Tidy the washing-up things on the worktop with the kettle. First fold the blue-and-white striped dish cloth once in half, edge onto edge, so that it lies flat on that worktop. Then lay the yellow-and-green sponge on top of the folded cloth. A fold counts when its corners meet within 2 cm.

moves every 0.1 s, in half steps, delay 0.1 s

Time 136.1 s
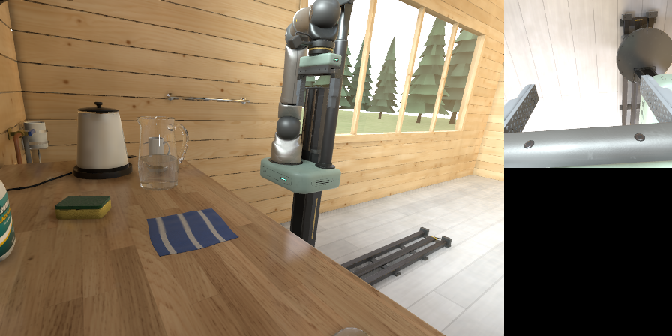C515 R543502438500600500447500585110e540438529

hold
B505500500
B518500500
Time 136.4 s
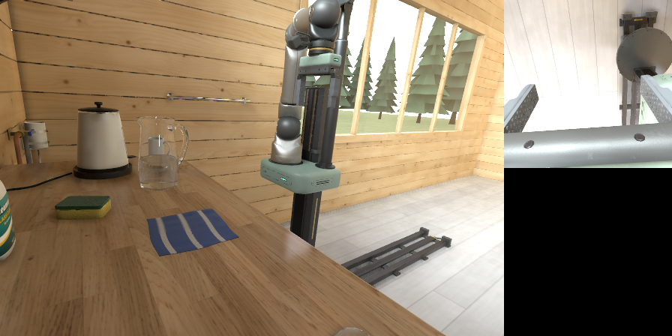C515 R543502438500600500447500585110e540438529

B534500500
B543500500
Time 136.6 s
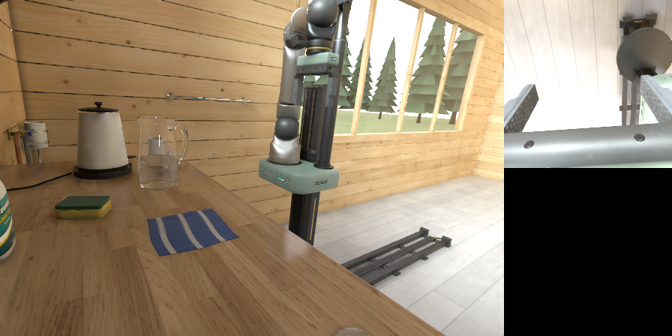C515 R537502435500600500447500585110e534438525

B543500500
B534500500
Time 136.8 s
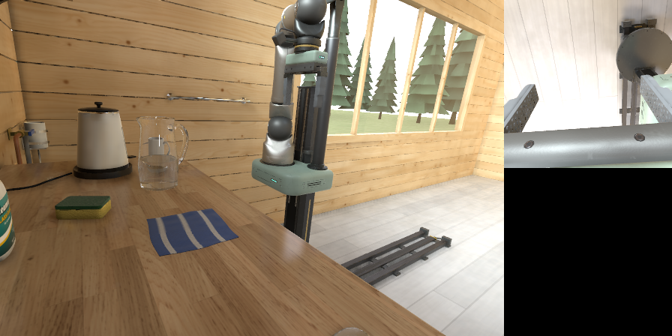C515 R530503430500600500447500585110e530438522

B518500500
hold
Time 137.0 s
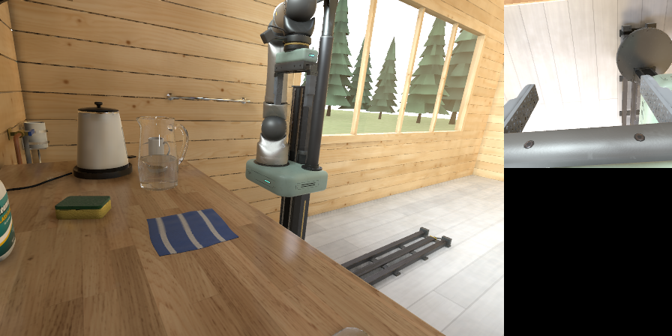C515 R524503426500600500447500585110e521438517

hold
hold
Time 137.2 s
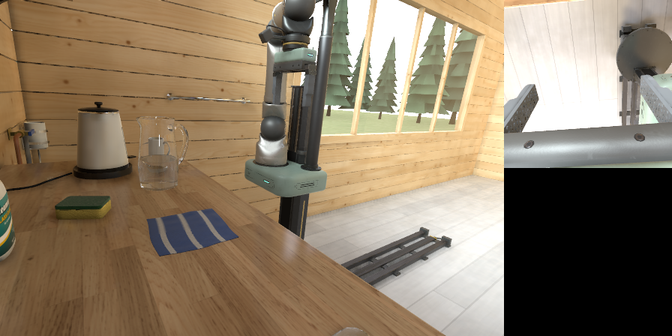C515 R525502427500600500447500585110e521438517

hold
hold
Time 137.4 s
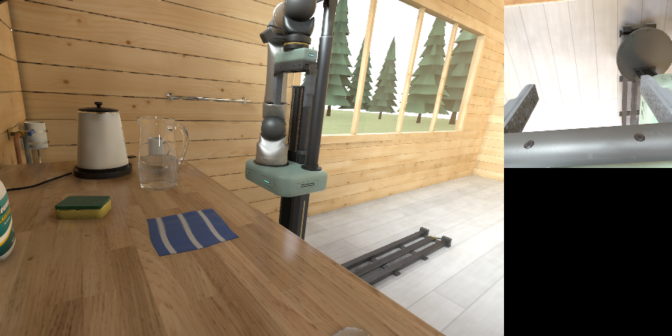C515 R525502427500600500447500585110e522438517

hold
R487514482500500500493
R474528462498500501481
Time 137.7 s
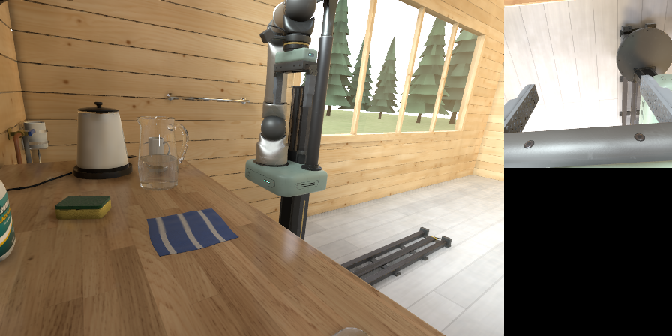C515 R525503427500600500446500584110e522438516

R463544443499502503500
R456550435499502503488
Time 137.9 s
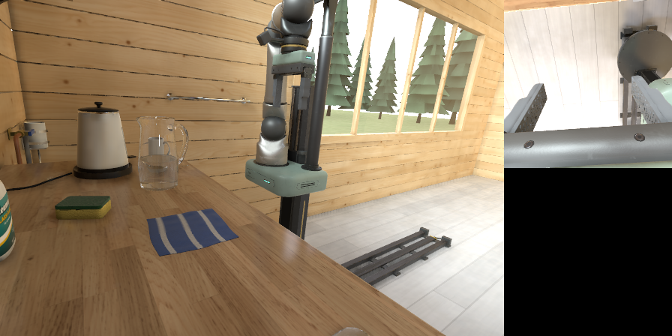C515 R522505423500600500446500584091e521439513

R452556428498502504500
R449558428498502504488
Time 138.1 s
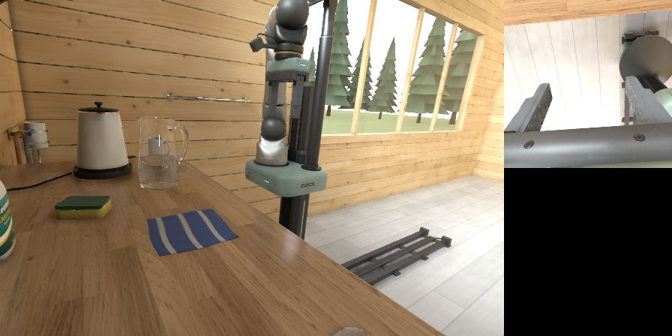C515 R516512414498600499447500585079e518444502

R449556428497502502500
R449556428497502502488
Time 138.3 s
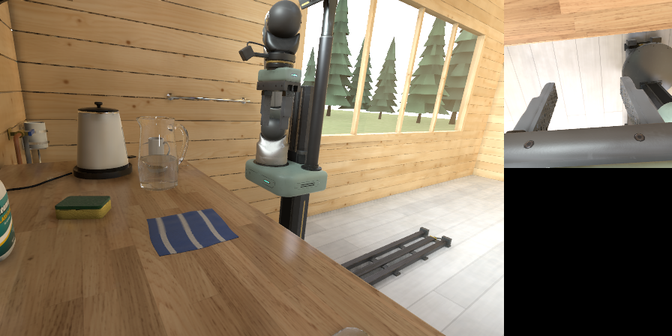C515 R512517408497600499448500585067e517446498

R452556428498502504500
R451556427498502504488
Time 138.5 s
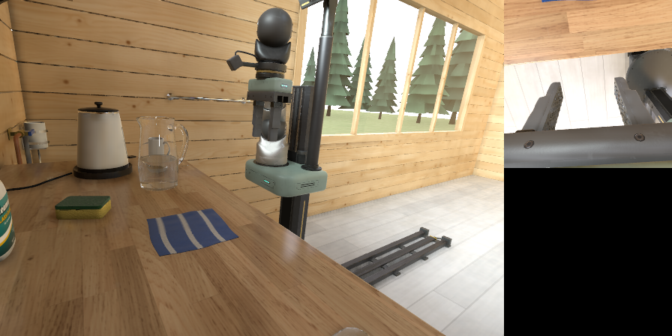C515 R506523400497600498449500586055e514451491

R451556427498502504500
R450556429498502504489
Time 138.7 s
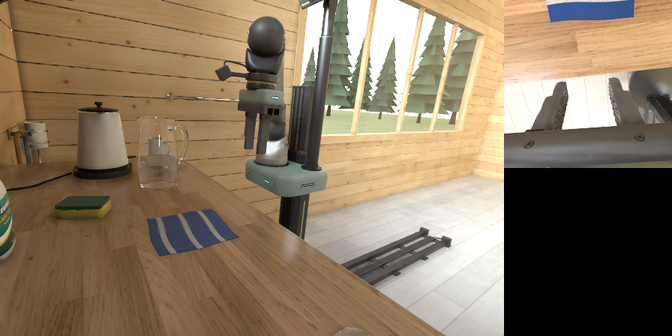C515 R499531390495600498449500586043e511461479

R453554430497502502500
R456550435497502502495
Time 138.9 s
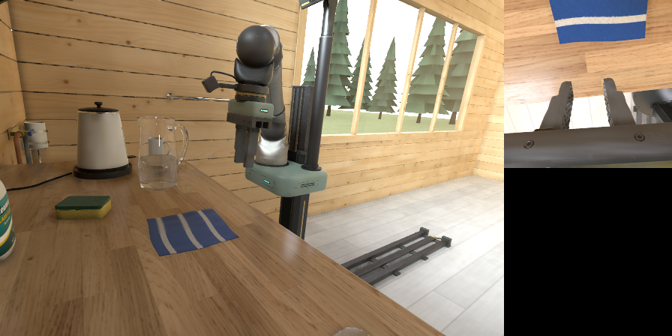C515 R494537382494600497450499587032e508470471

R465538451
R478526466
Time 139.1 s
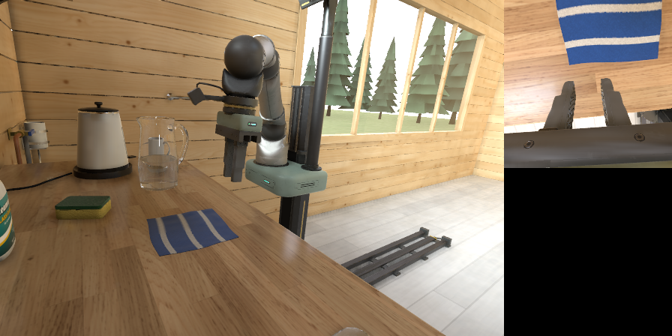C515 R489543376493600496451500587027e507478466

R488512484498500501500
R497504495
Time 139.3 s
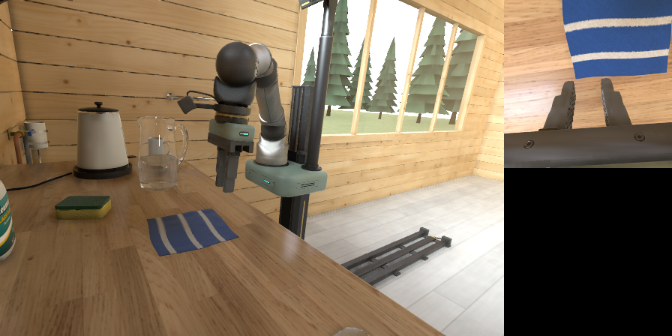C515 R487545373493600496451500587027e506481464

hold
hold
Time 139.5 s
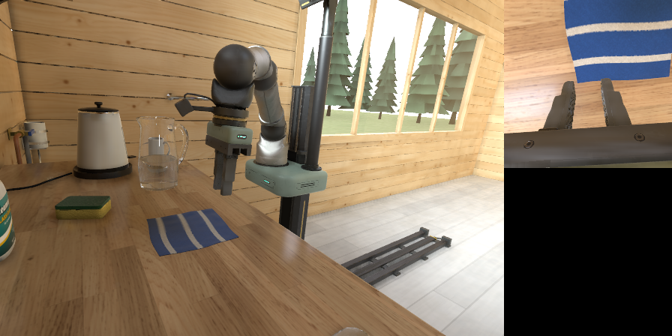C515 R487545373493600496451500587027e506481464

hold
hold
hold
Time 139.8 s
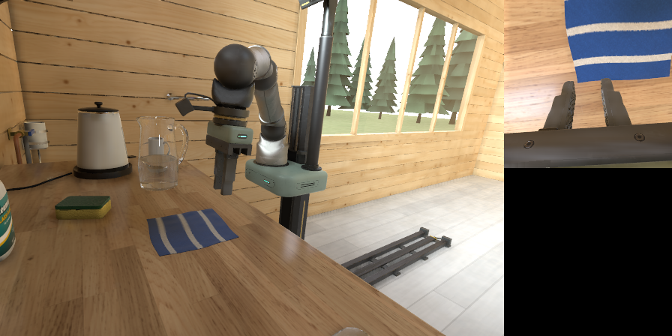C515 R487545373493600496451500587027e506481464

R500498500
hold
hold
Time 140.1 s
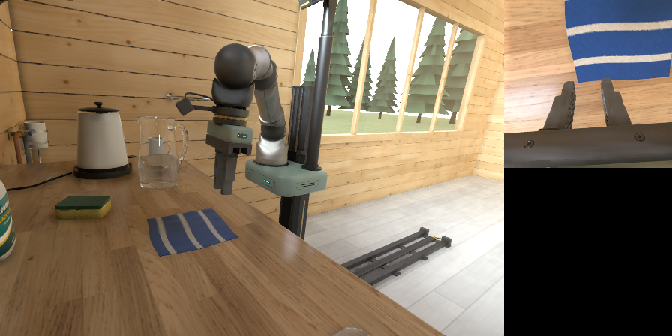C515 R487545373493600496451500587027e506481464

hold
R490520490
R475542480
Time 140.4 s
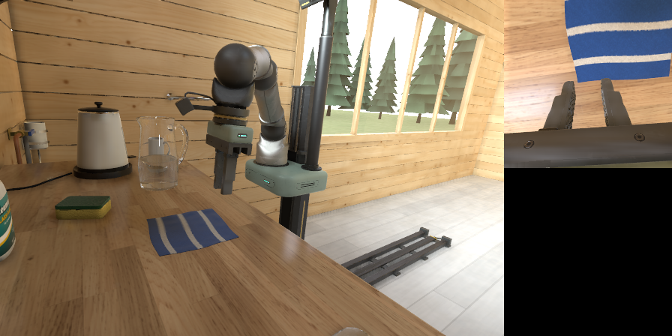C515 R487545373493600496451500587027e506481464

R464562472502500499500
R463568471502498496500
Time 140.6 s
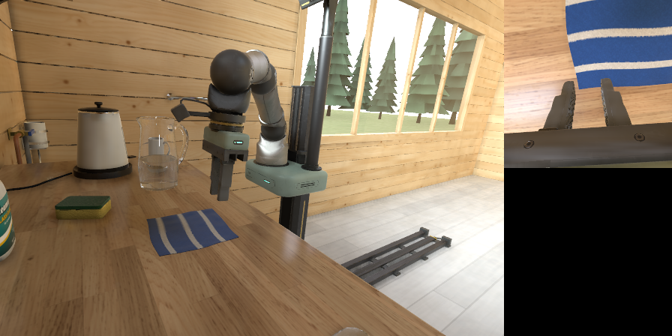C515 R483551370493600496451500587027e504490460

R470568476
R479562484
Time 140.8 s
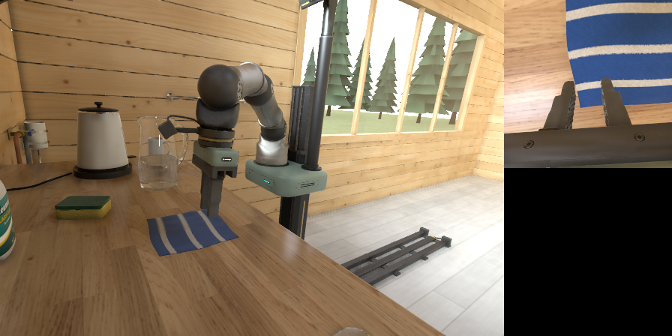C515 R480556367494600497450500587027e502496458

R489552493
R495546496
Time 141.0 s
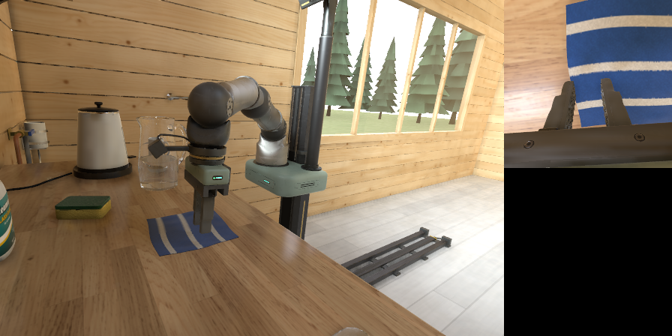C515 R478565365495600497450500586027e501505455

R499526498
R500508500
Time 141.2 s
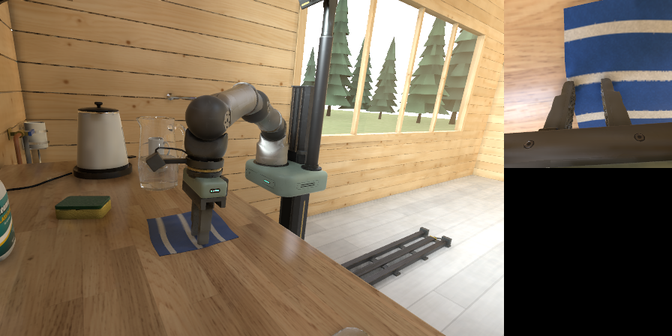C515 R477569365495600497450500586027e501506455

hold
hold
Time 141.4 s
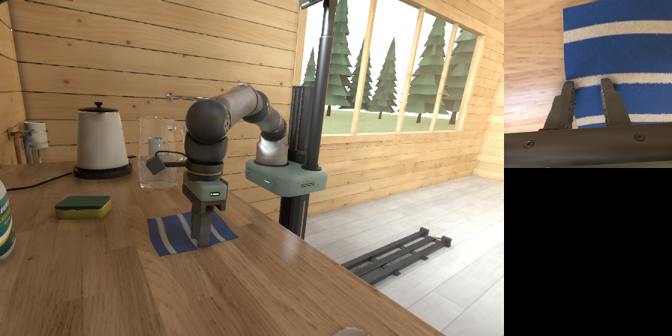C515 R477569365495600497450500586027e501505455

R500504500500500500495
R500506500
R500506500500500500495
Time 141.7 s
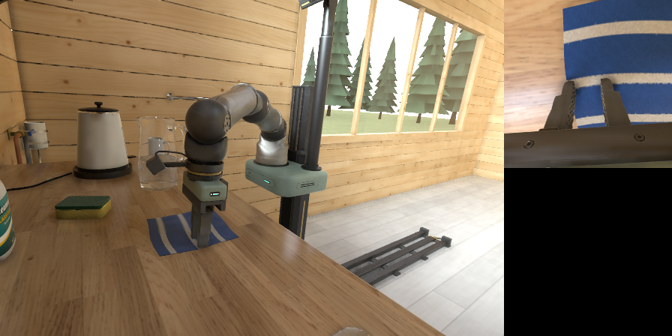C515 R477569365495600496450500586022e501505455

hold
R500508500502500499495
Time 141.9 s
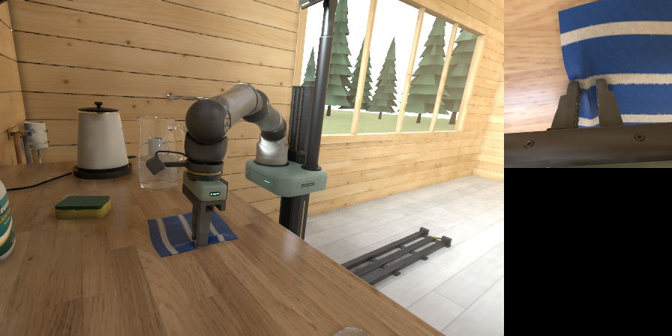C515 R477569365495600496450501586017e501505455

hold
R500508500501500502496
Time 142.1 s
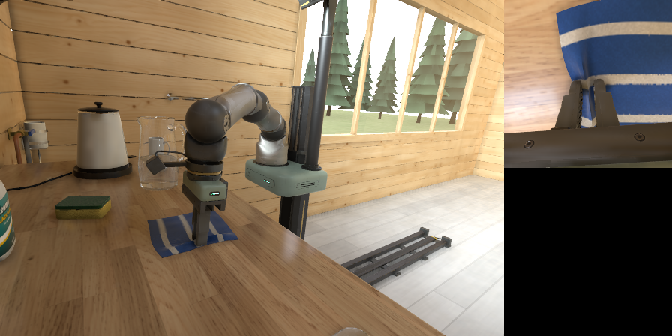C515 R477569365495600497450501586012e501506455

hold
R500506500500500500497
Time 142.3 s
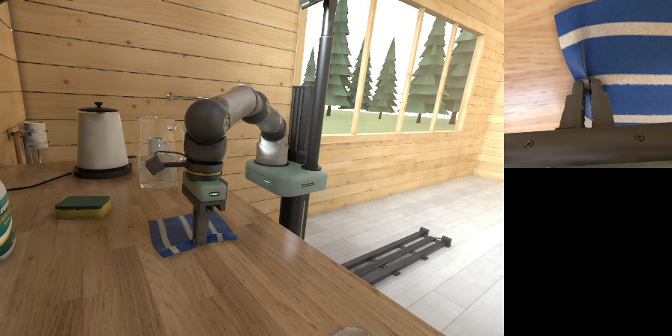C515 R477569365495600497450500586007e501506455

hold
R500508500
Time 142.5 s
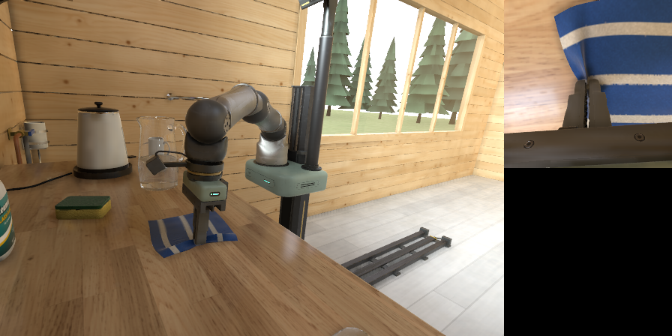C515 R477569365495600496450501586002e501505455

hold
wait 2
R494482510
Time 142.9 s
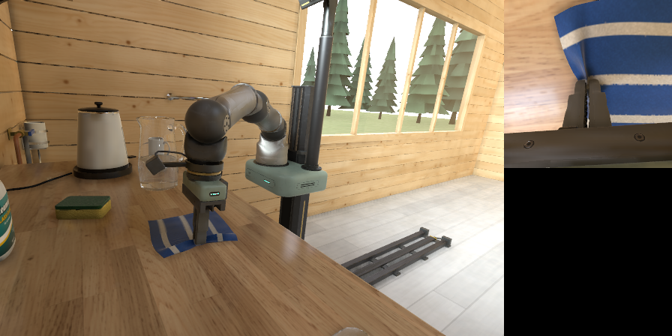C515 R477569365495600496450501586002e501505455

R487458521500500500500
R478446531490500494500
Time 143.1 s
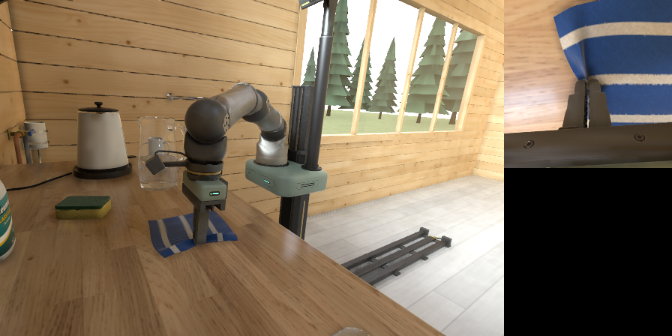C515 R477568366495600497450500586002e500503456

R476454539481500488500
R470470547471500482500
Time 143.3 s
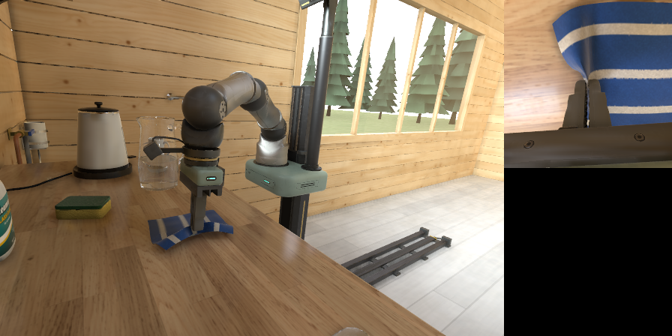C515 R474561370498600492450506586002e496486464

R468488553465500479500
R468506553462500478500
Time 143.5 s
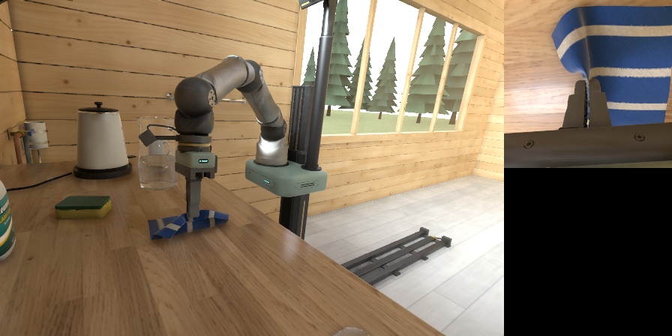C515 R471559374503599483450516585002e493480469

R473522545465500479500
R477530536470500480500
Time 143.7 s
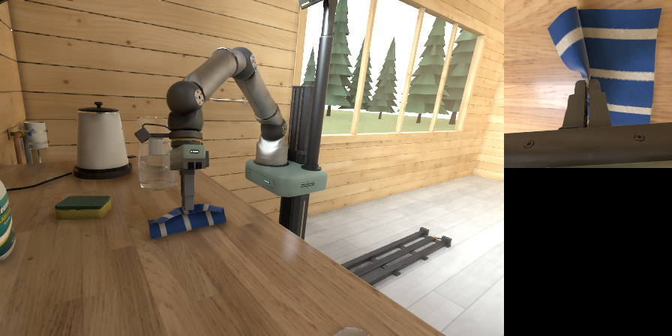C515 R468559380510594469452532582002e486471479

R482530529474500483500
R489522518482500489500
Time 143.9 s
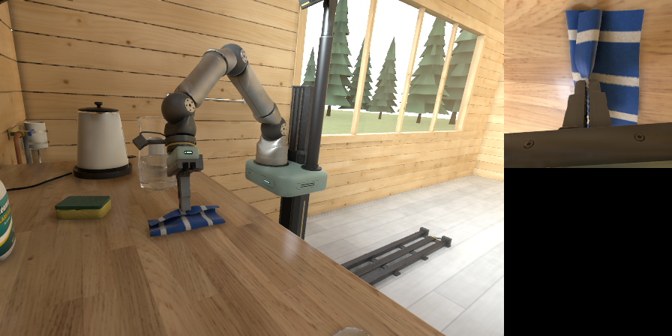C515 R465562384517589458455545577002e479469486

R497510506493500495535
hold
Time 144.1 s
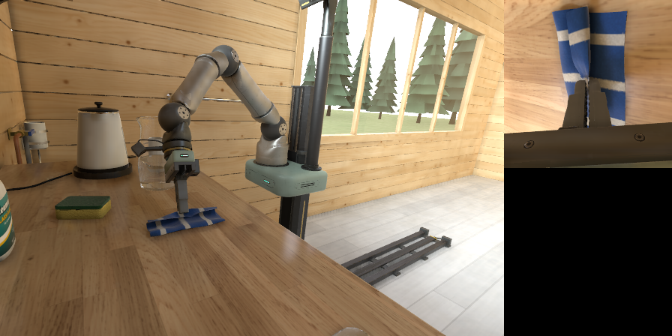C515 R464565386521585451457552574002e473470490

hold
R498500501
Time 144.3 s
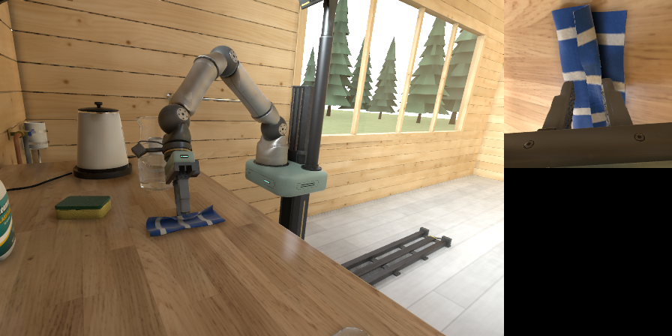C515 R464565386521584451458553573038e472470491

hold
R494486510
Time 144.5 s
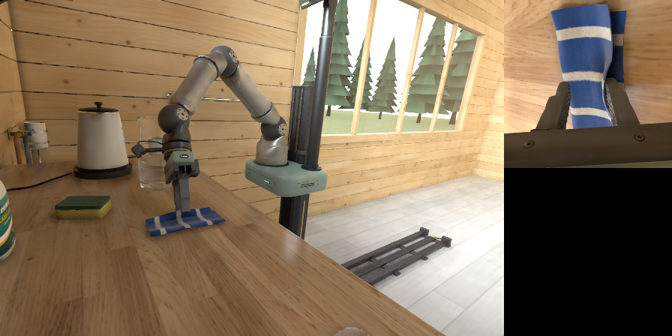C515 R464565386521584451458553573037e472470491

R489468520500500500505
R484460525
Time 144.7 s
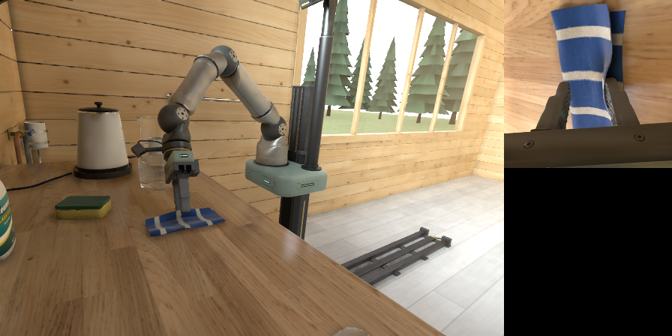C515 R464564387521585451458553573037e473469492

R486464524
R491476517
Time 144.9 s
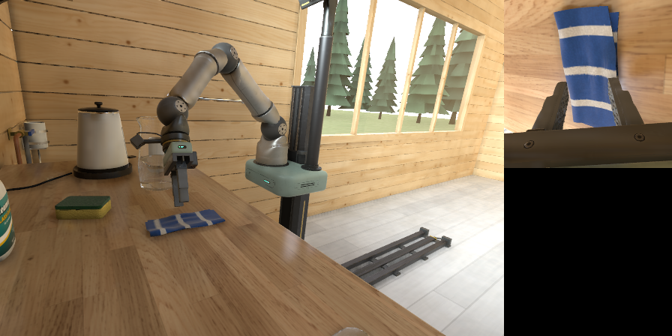C515 R462559390521584451458553573042e473466495

hold
hold
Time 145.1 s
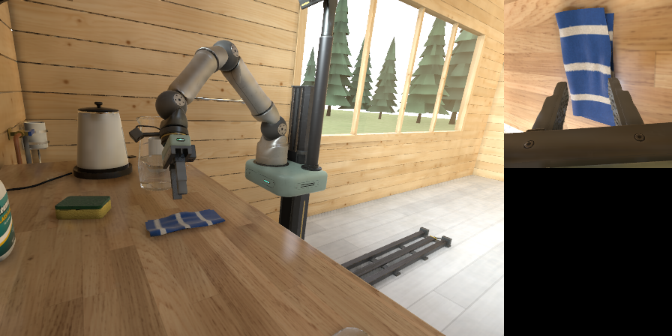C515 R461556392521584451458553573042e473464497

hold
R478498501506508510508
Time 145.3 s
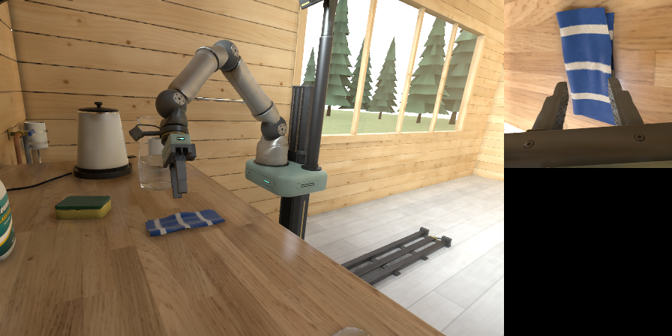C515 R461556392521584451458553573042e473464497

R453494499513518523521
R437490499520524530500
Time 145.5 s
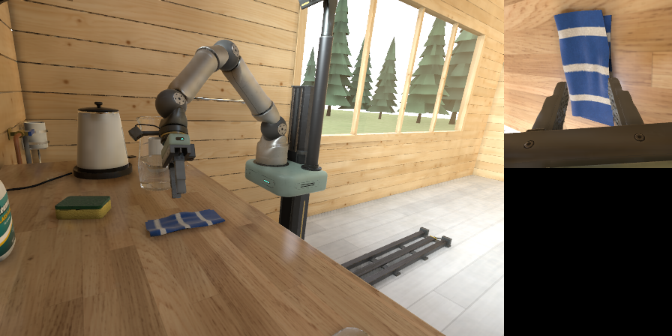C515 R459556392518586452458551575050e475464496

R424488500524530537514
R418486501524532542500
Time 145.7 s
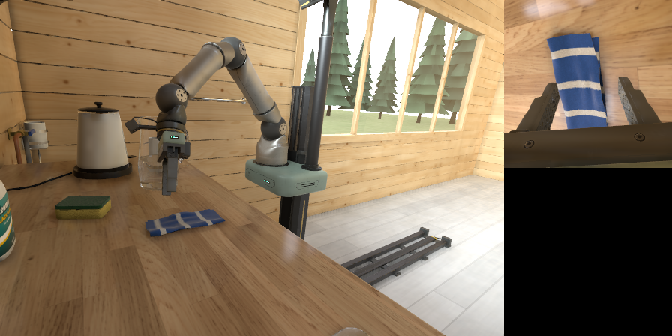C515 R452555392504590457460541582063e481462492

R418482501524532542513
R416482502524532542500
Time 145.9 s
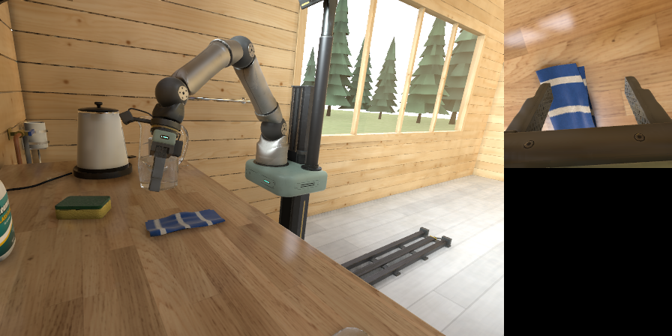C515 R441553393481593469467524591090e491464483

R423482503523530540506
R441484502518524531500
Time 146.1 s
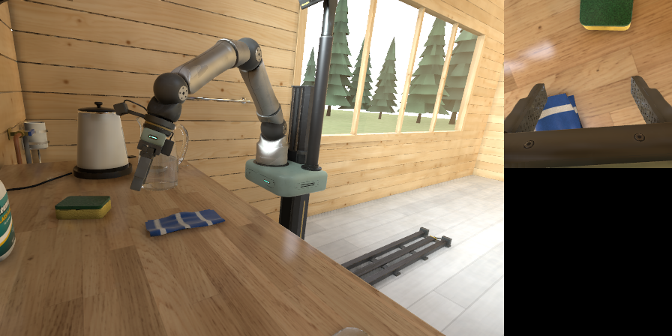C515 R432551393465592481475511596097e496468477

R457488502513518523500
R476496502508510514500
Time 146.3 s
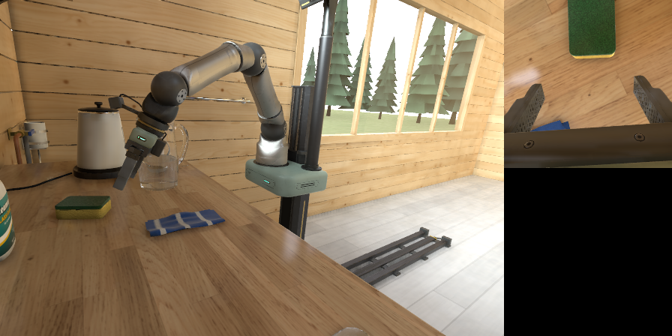C515 R426549393454588490483503598096e498472473

hold
hold
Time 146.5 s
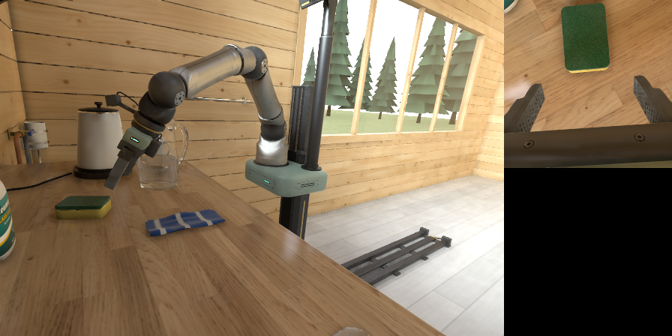C515 R424549393451587493485500599096e498473472

hold
hold
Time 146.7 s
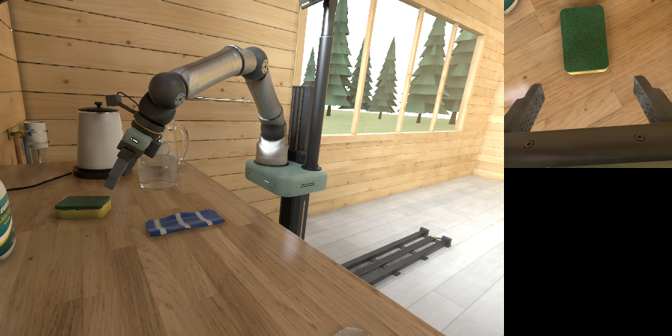C515 R424549393450587493485500599096e498473472

R500500500
R490506499
R474516494
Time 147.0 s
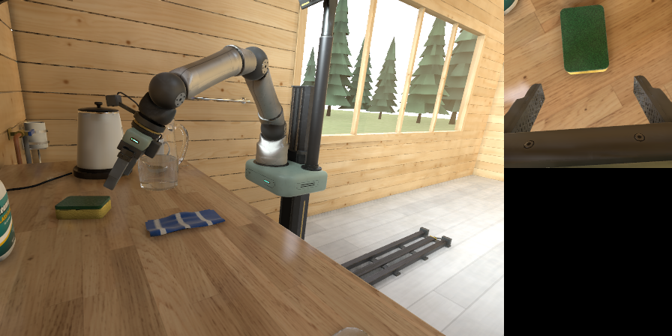C515 R424549393450587493485500599096e498473472

R456528491
R443536489
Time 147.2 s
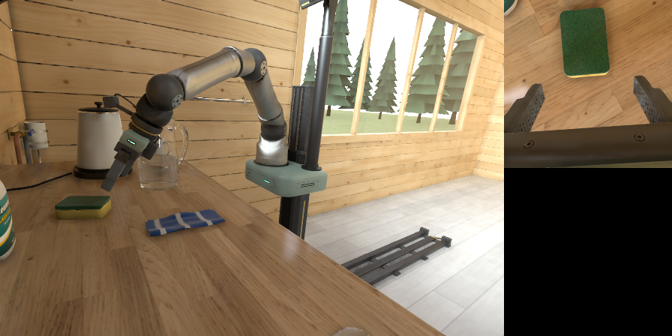C515 R421551393451587493485500599096e494477470

R443542489500498500500
R451544491
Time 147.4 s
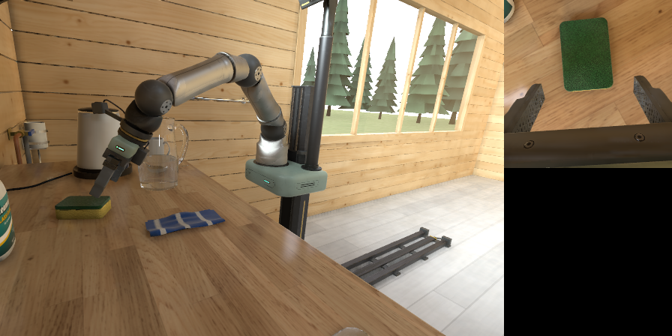C515 R414556391451587493485500599096e490483468

R461542492
R474536494
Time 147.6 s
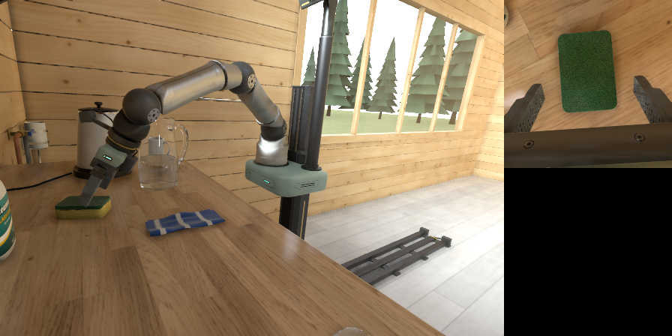C515 R409560391451587493485499599096e486488467

R485526497
R495510499
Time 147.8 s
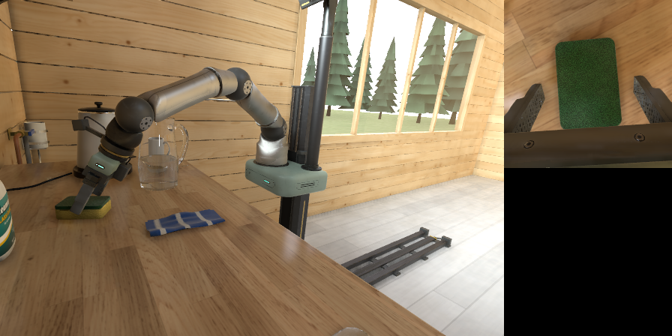C515 R407564390451587493485499599096e485490467

hold
R500500500
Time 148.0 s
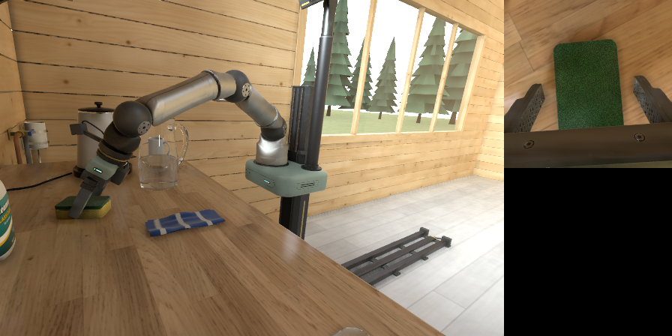C515 R406565390451587493485499599096e485491466

R500500500498500501460
R500500500498500501460
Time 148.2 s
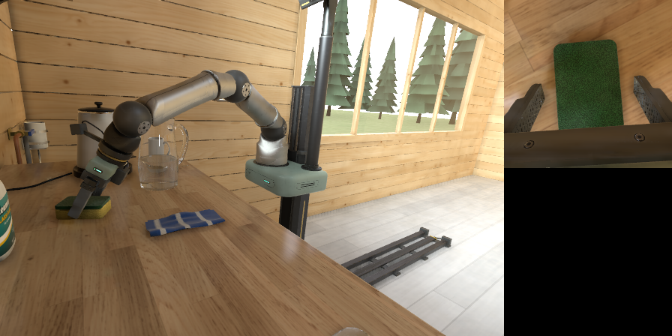C515 R406565390451587493485500599096e485491466

R500500500500500500467
hold
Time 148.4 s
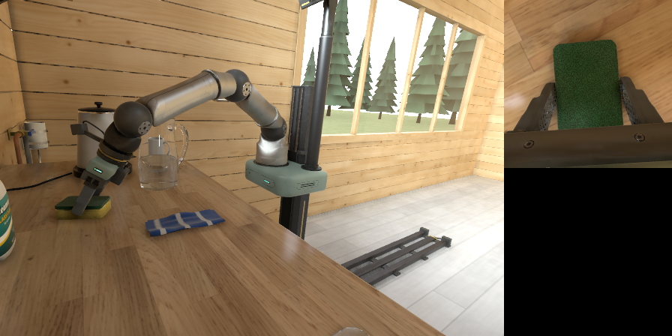C515 R406565390450586492485500599051e485491467

hold
hold
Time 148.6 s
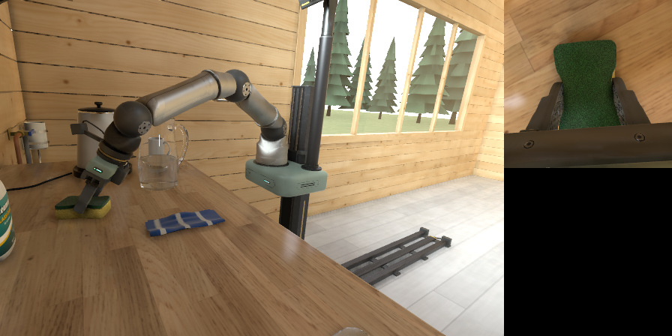C515 R406565390450586492485500599050e485491466

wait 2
R504474500
R512448500
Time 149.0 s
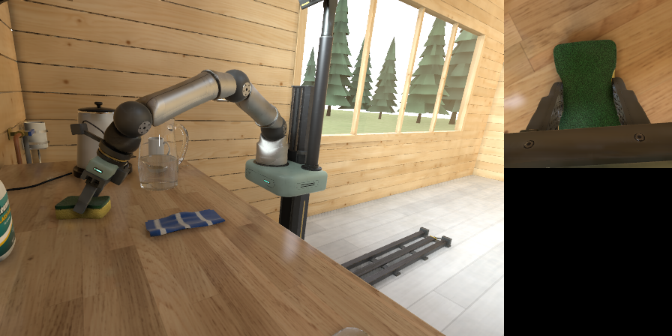C515 R406565390450587492485500599050e485491466

R527426498
R542422497500498500500
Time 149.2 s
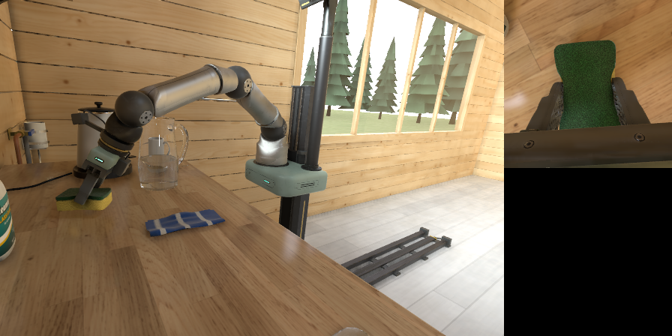C515 R408557390450586492485500599050e486488467

R564438496500490500500
R585464495500480500500
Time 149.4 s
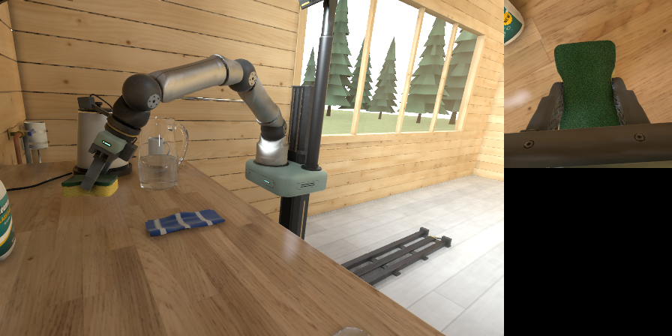C515 R416548389451586490481500598050e492479470

R597482493500476500500
R602492493502478499500
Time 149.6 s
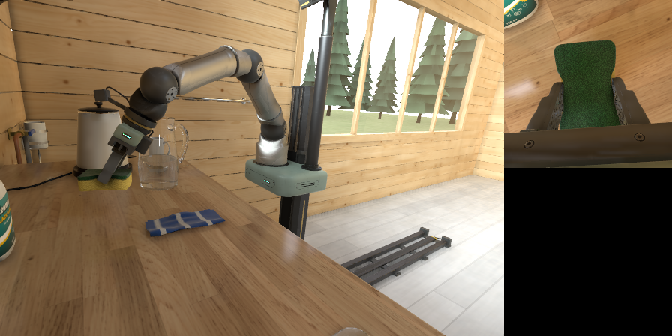C515 R424546389451586487474500597050e495475472

R602498493502480499500
R602500493500478500500
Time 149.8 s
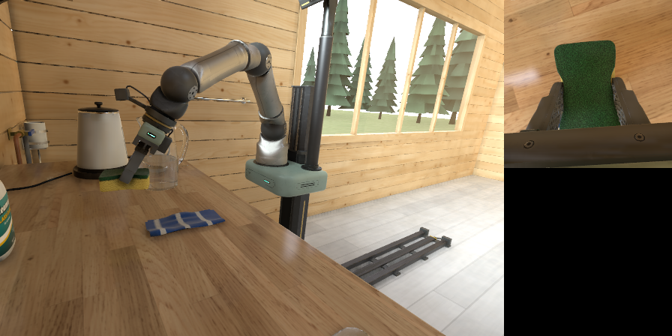C515 R438546387453587482465500594050e503467475

R600502494500478500500
R596508494500478500500
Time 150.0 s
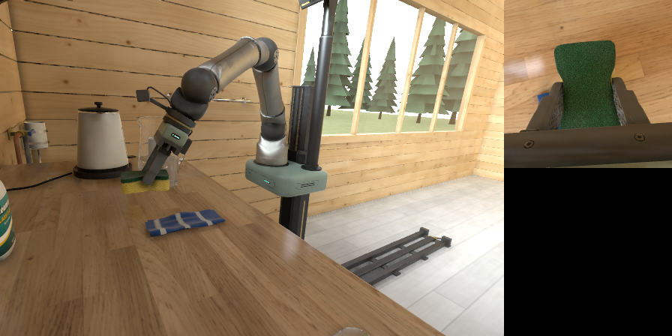C515 R446545387454586479459500591050e506465476

R581524493500482500500
R563540496501490497500
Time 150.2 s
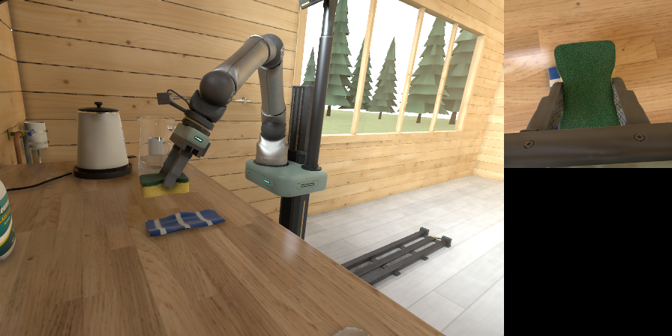C515 R456547386456586475451500587050e511462478

R540556498501496497500e509510488
R524562498500498500500e506518483
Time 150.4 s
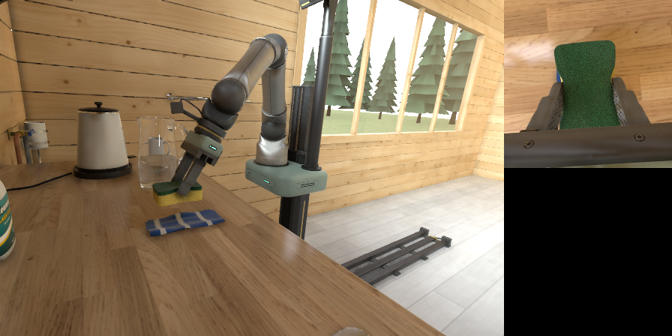C515 R462552386457587474449500586050e513461478

R513558499
R509548499
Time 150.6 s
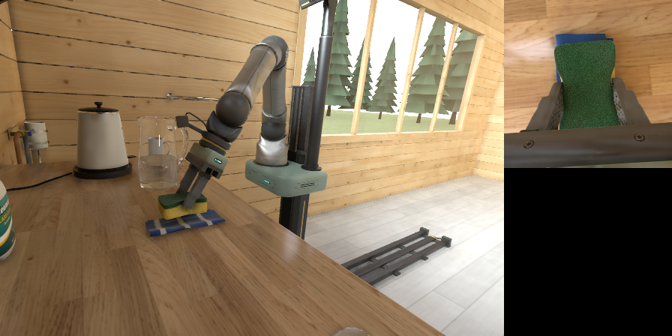C515 R465560385457587474448500586050e515464475

R504526500
R501508502
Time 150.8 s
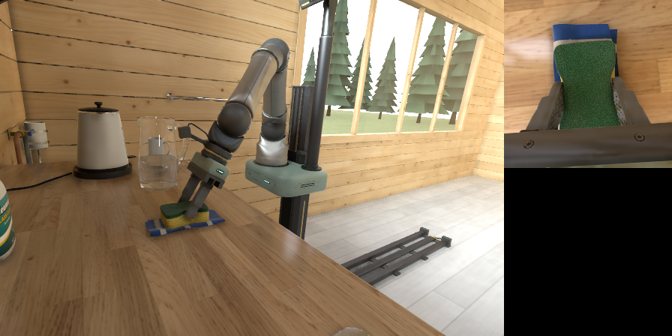C515 R465564385457587474448500586050e515466474

hold
R500500500
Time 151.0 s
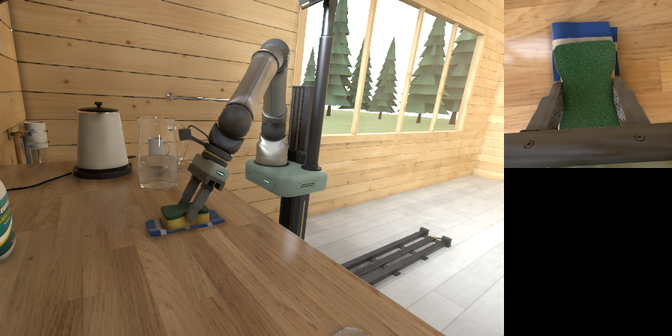C515 R465564386457587474448500586050e515466474

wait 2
R500500500500500500529
hold
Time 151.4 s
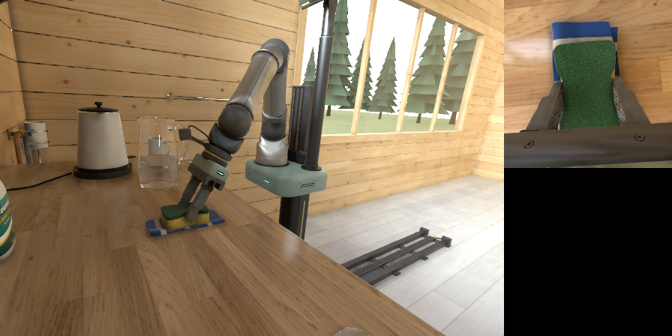C515 R465564385457587474448500586053e515466474

hold
hold
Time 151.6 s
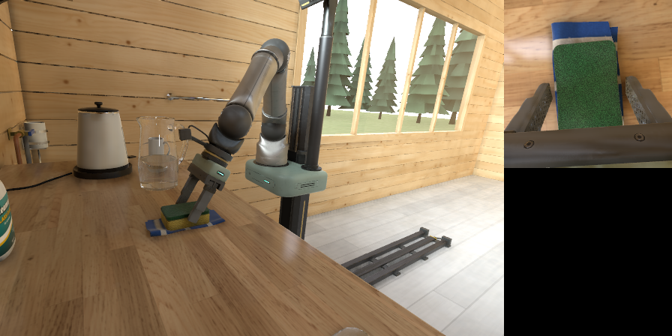C515 R465564385457587474448500586079e515466474

R504490502
R514470508
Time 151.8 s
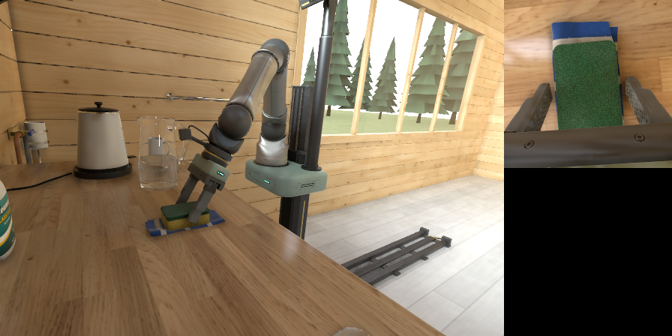C515 R465564385457587474448500586079e515466474

R526450517
R536438523
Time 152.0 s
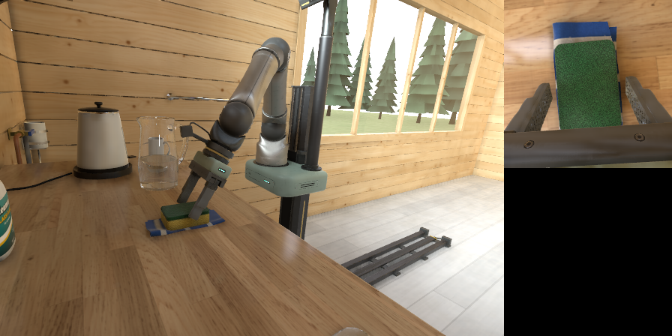C515 R467559387457587474448500586079e517462477

R543432526
R547432530
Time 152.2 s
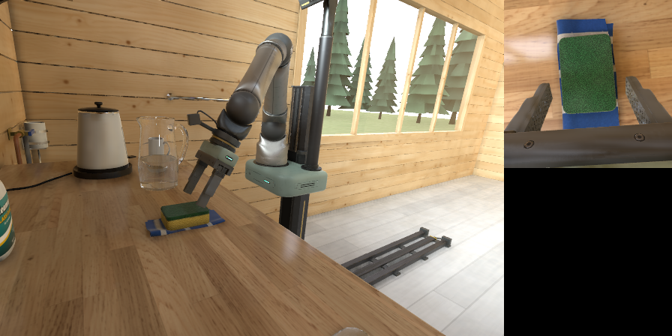C515 R470554389457587474448500586079e518459480

R548434532
R546438531
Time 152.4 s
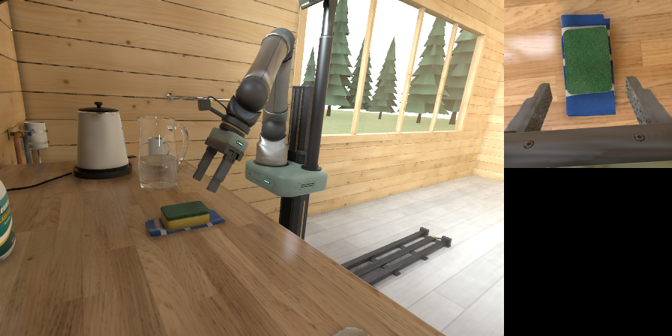C515 R477545393457586474448500586079e522452488

R538448527
R530460520
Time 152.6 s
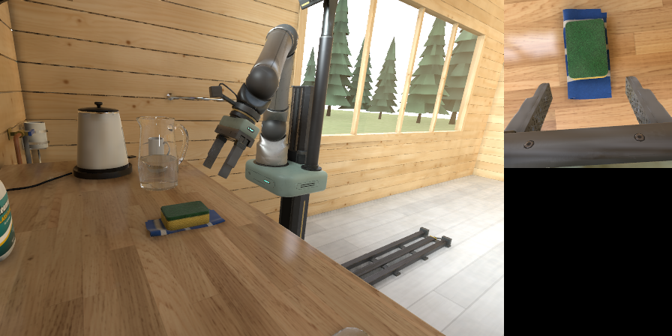C515 R482538396457586474448500586079e524449493

R519476512
hold
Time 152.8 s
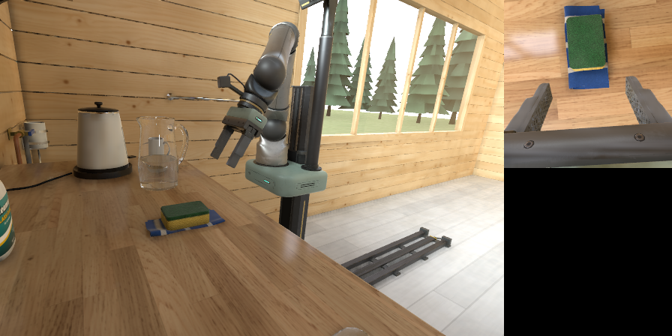C515 R485534398457586474448500586079e525447495

hold
hold
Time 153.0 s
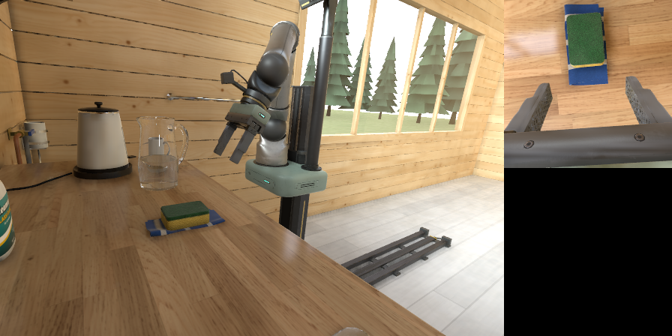C515 R485534398457587474448500586079e525447495

hold
hold
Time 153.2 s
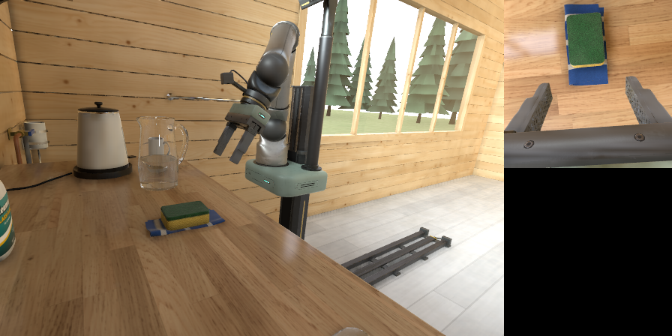C515 R485534398457587474448500586079e525447495

hold
hold
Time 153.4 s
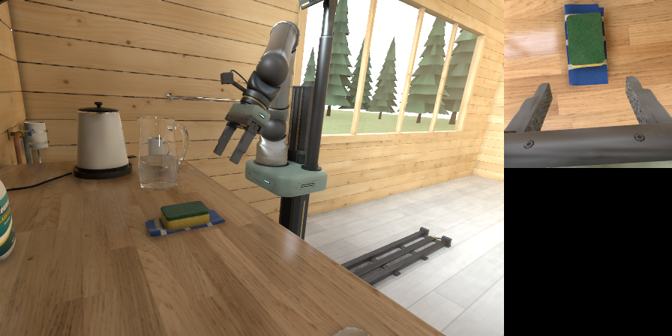C515 R485534398457587474448500586079e525447495

hold
hold
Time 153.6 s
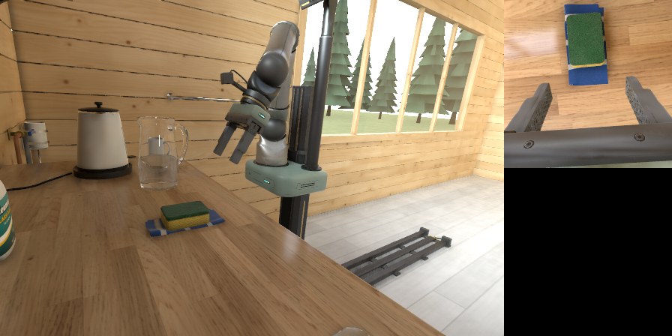C515 R485534398457587474448500586079e525447495

hold
hold
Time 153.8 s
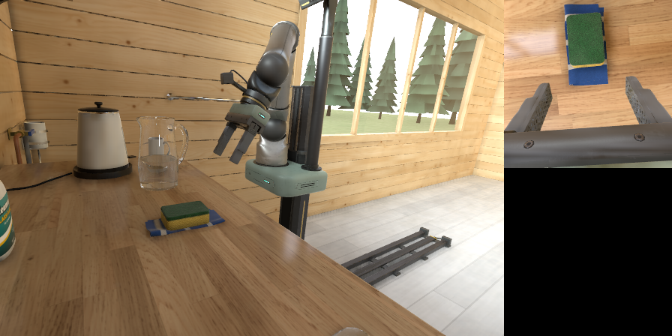C515 R485534398457587474448500586079e525447495

done
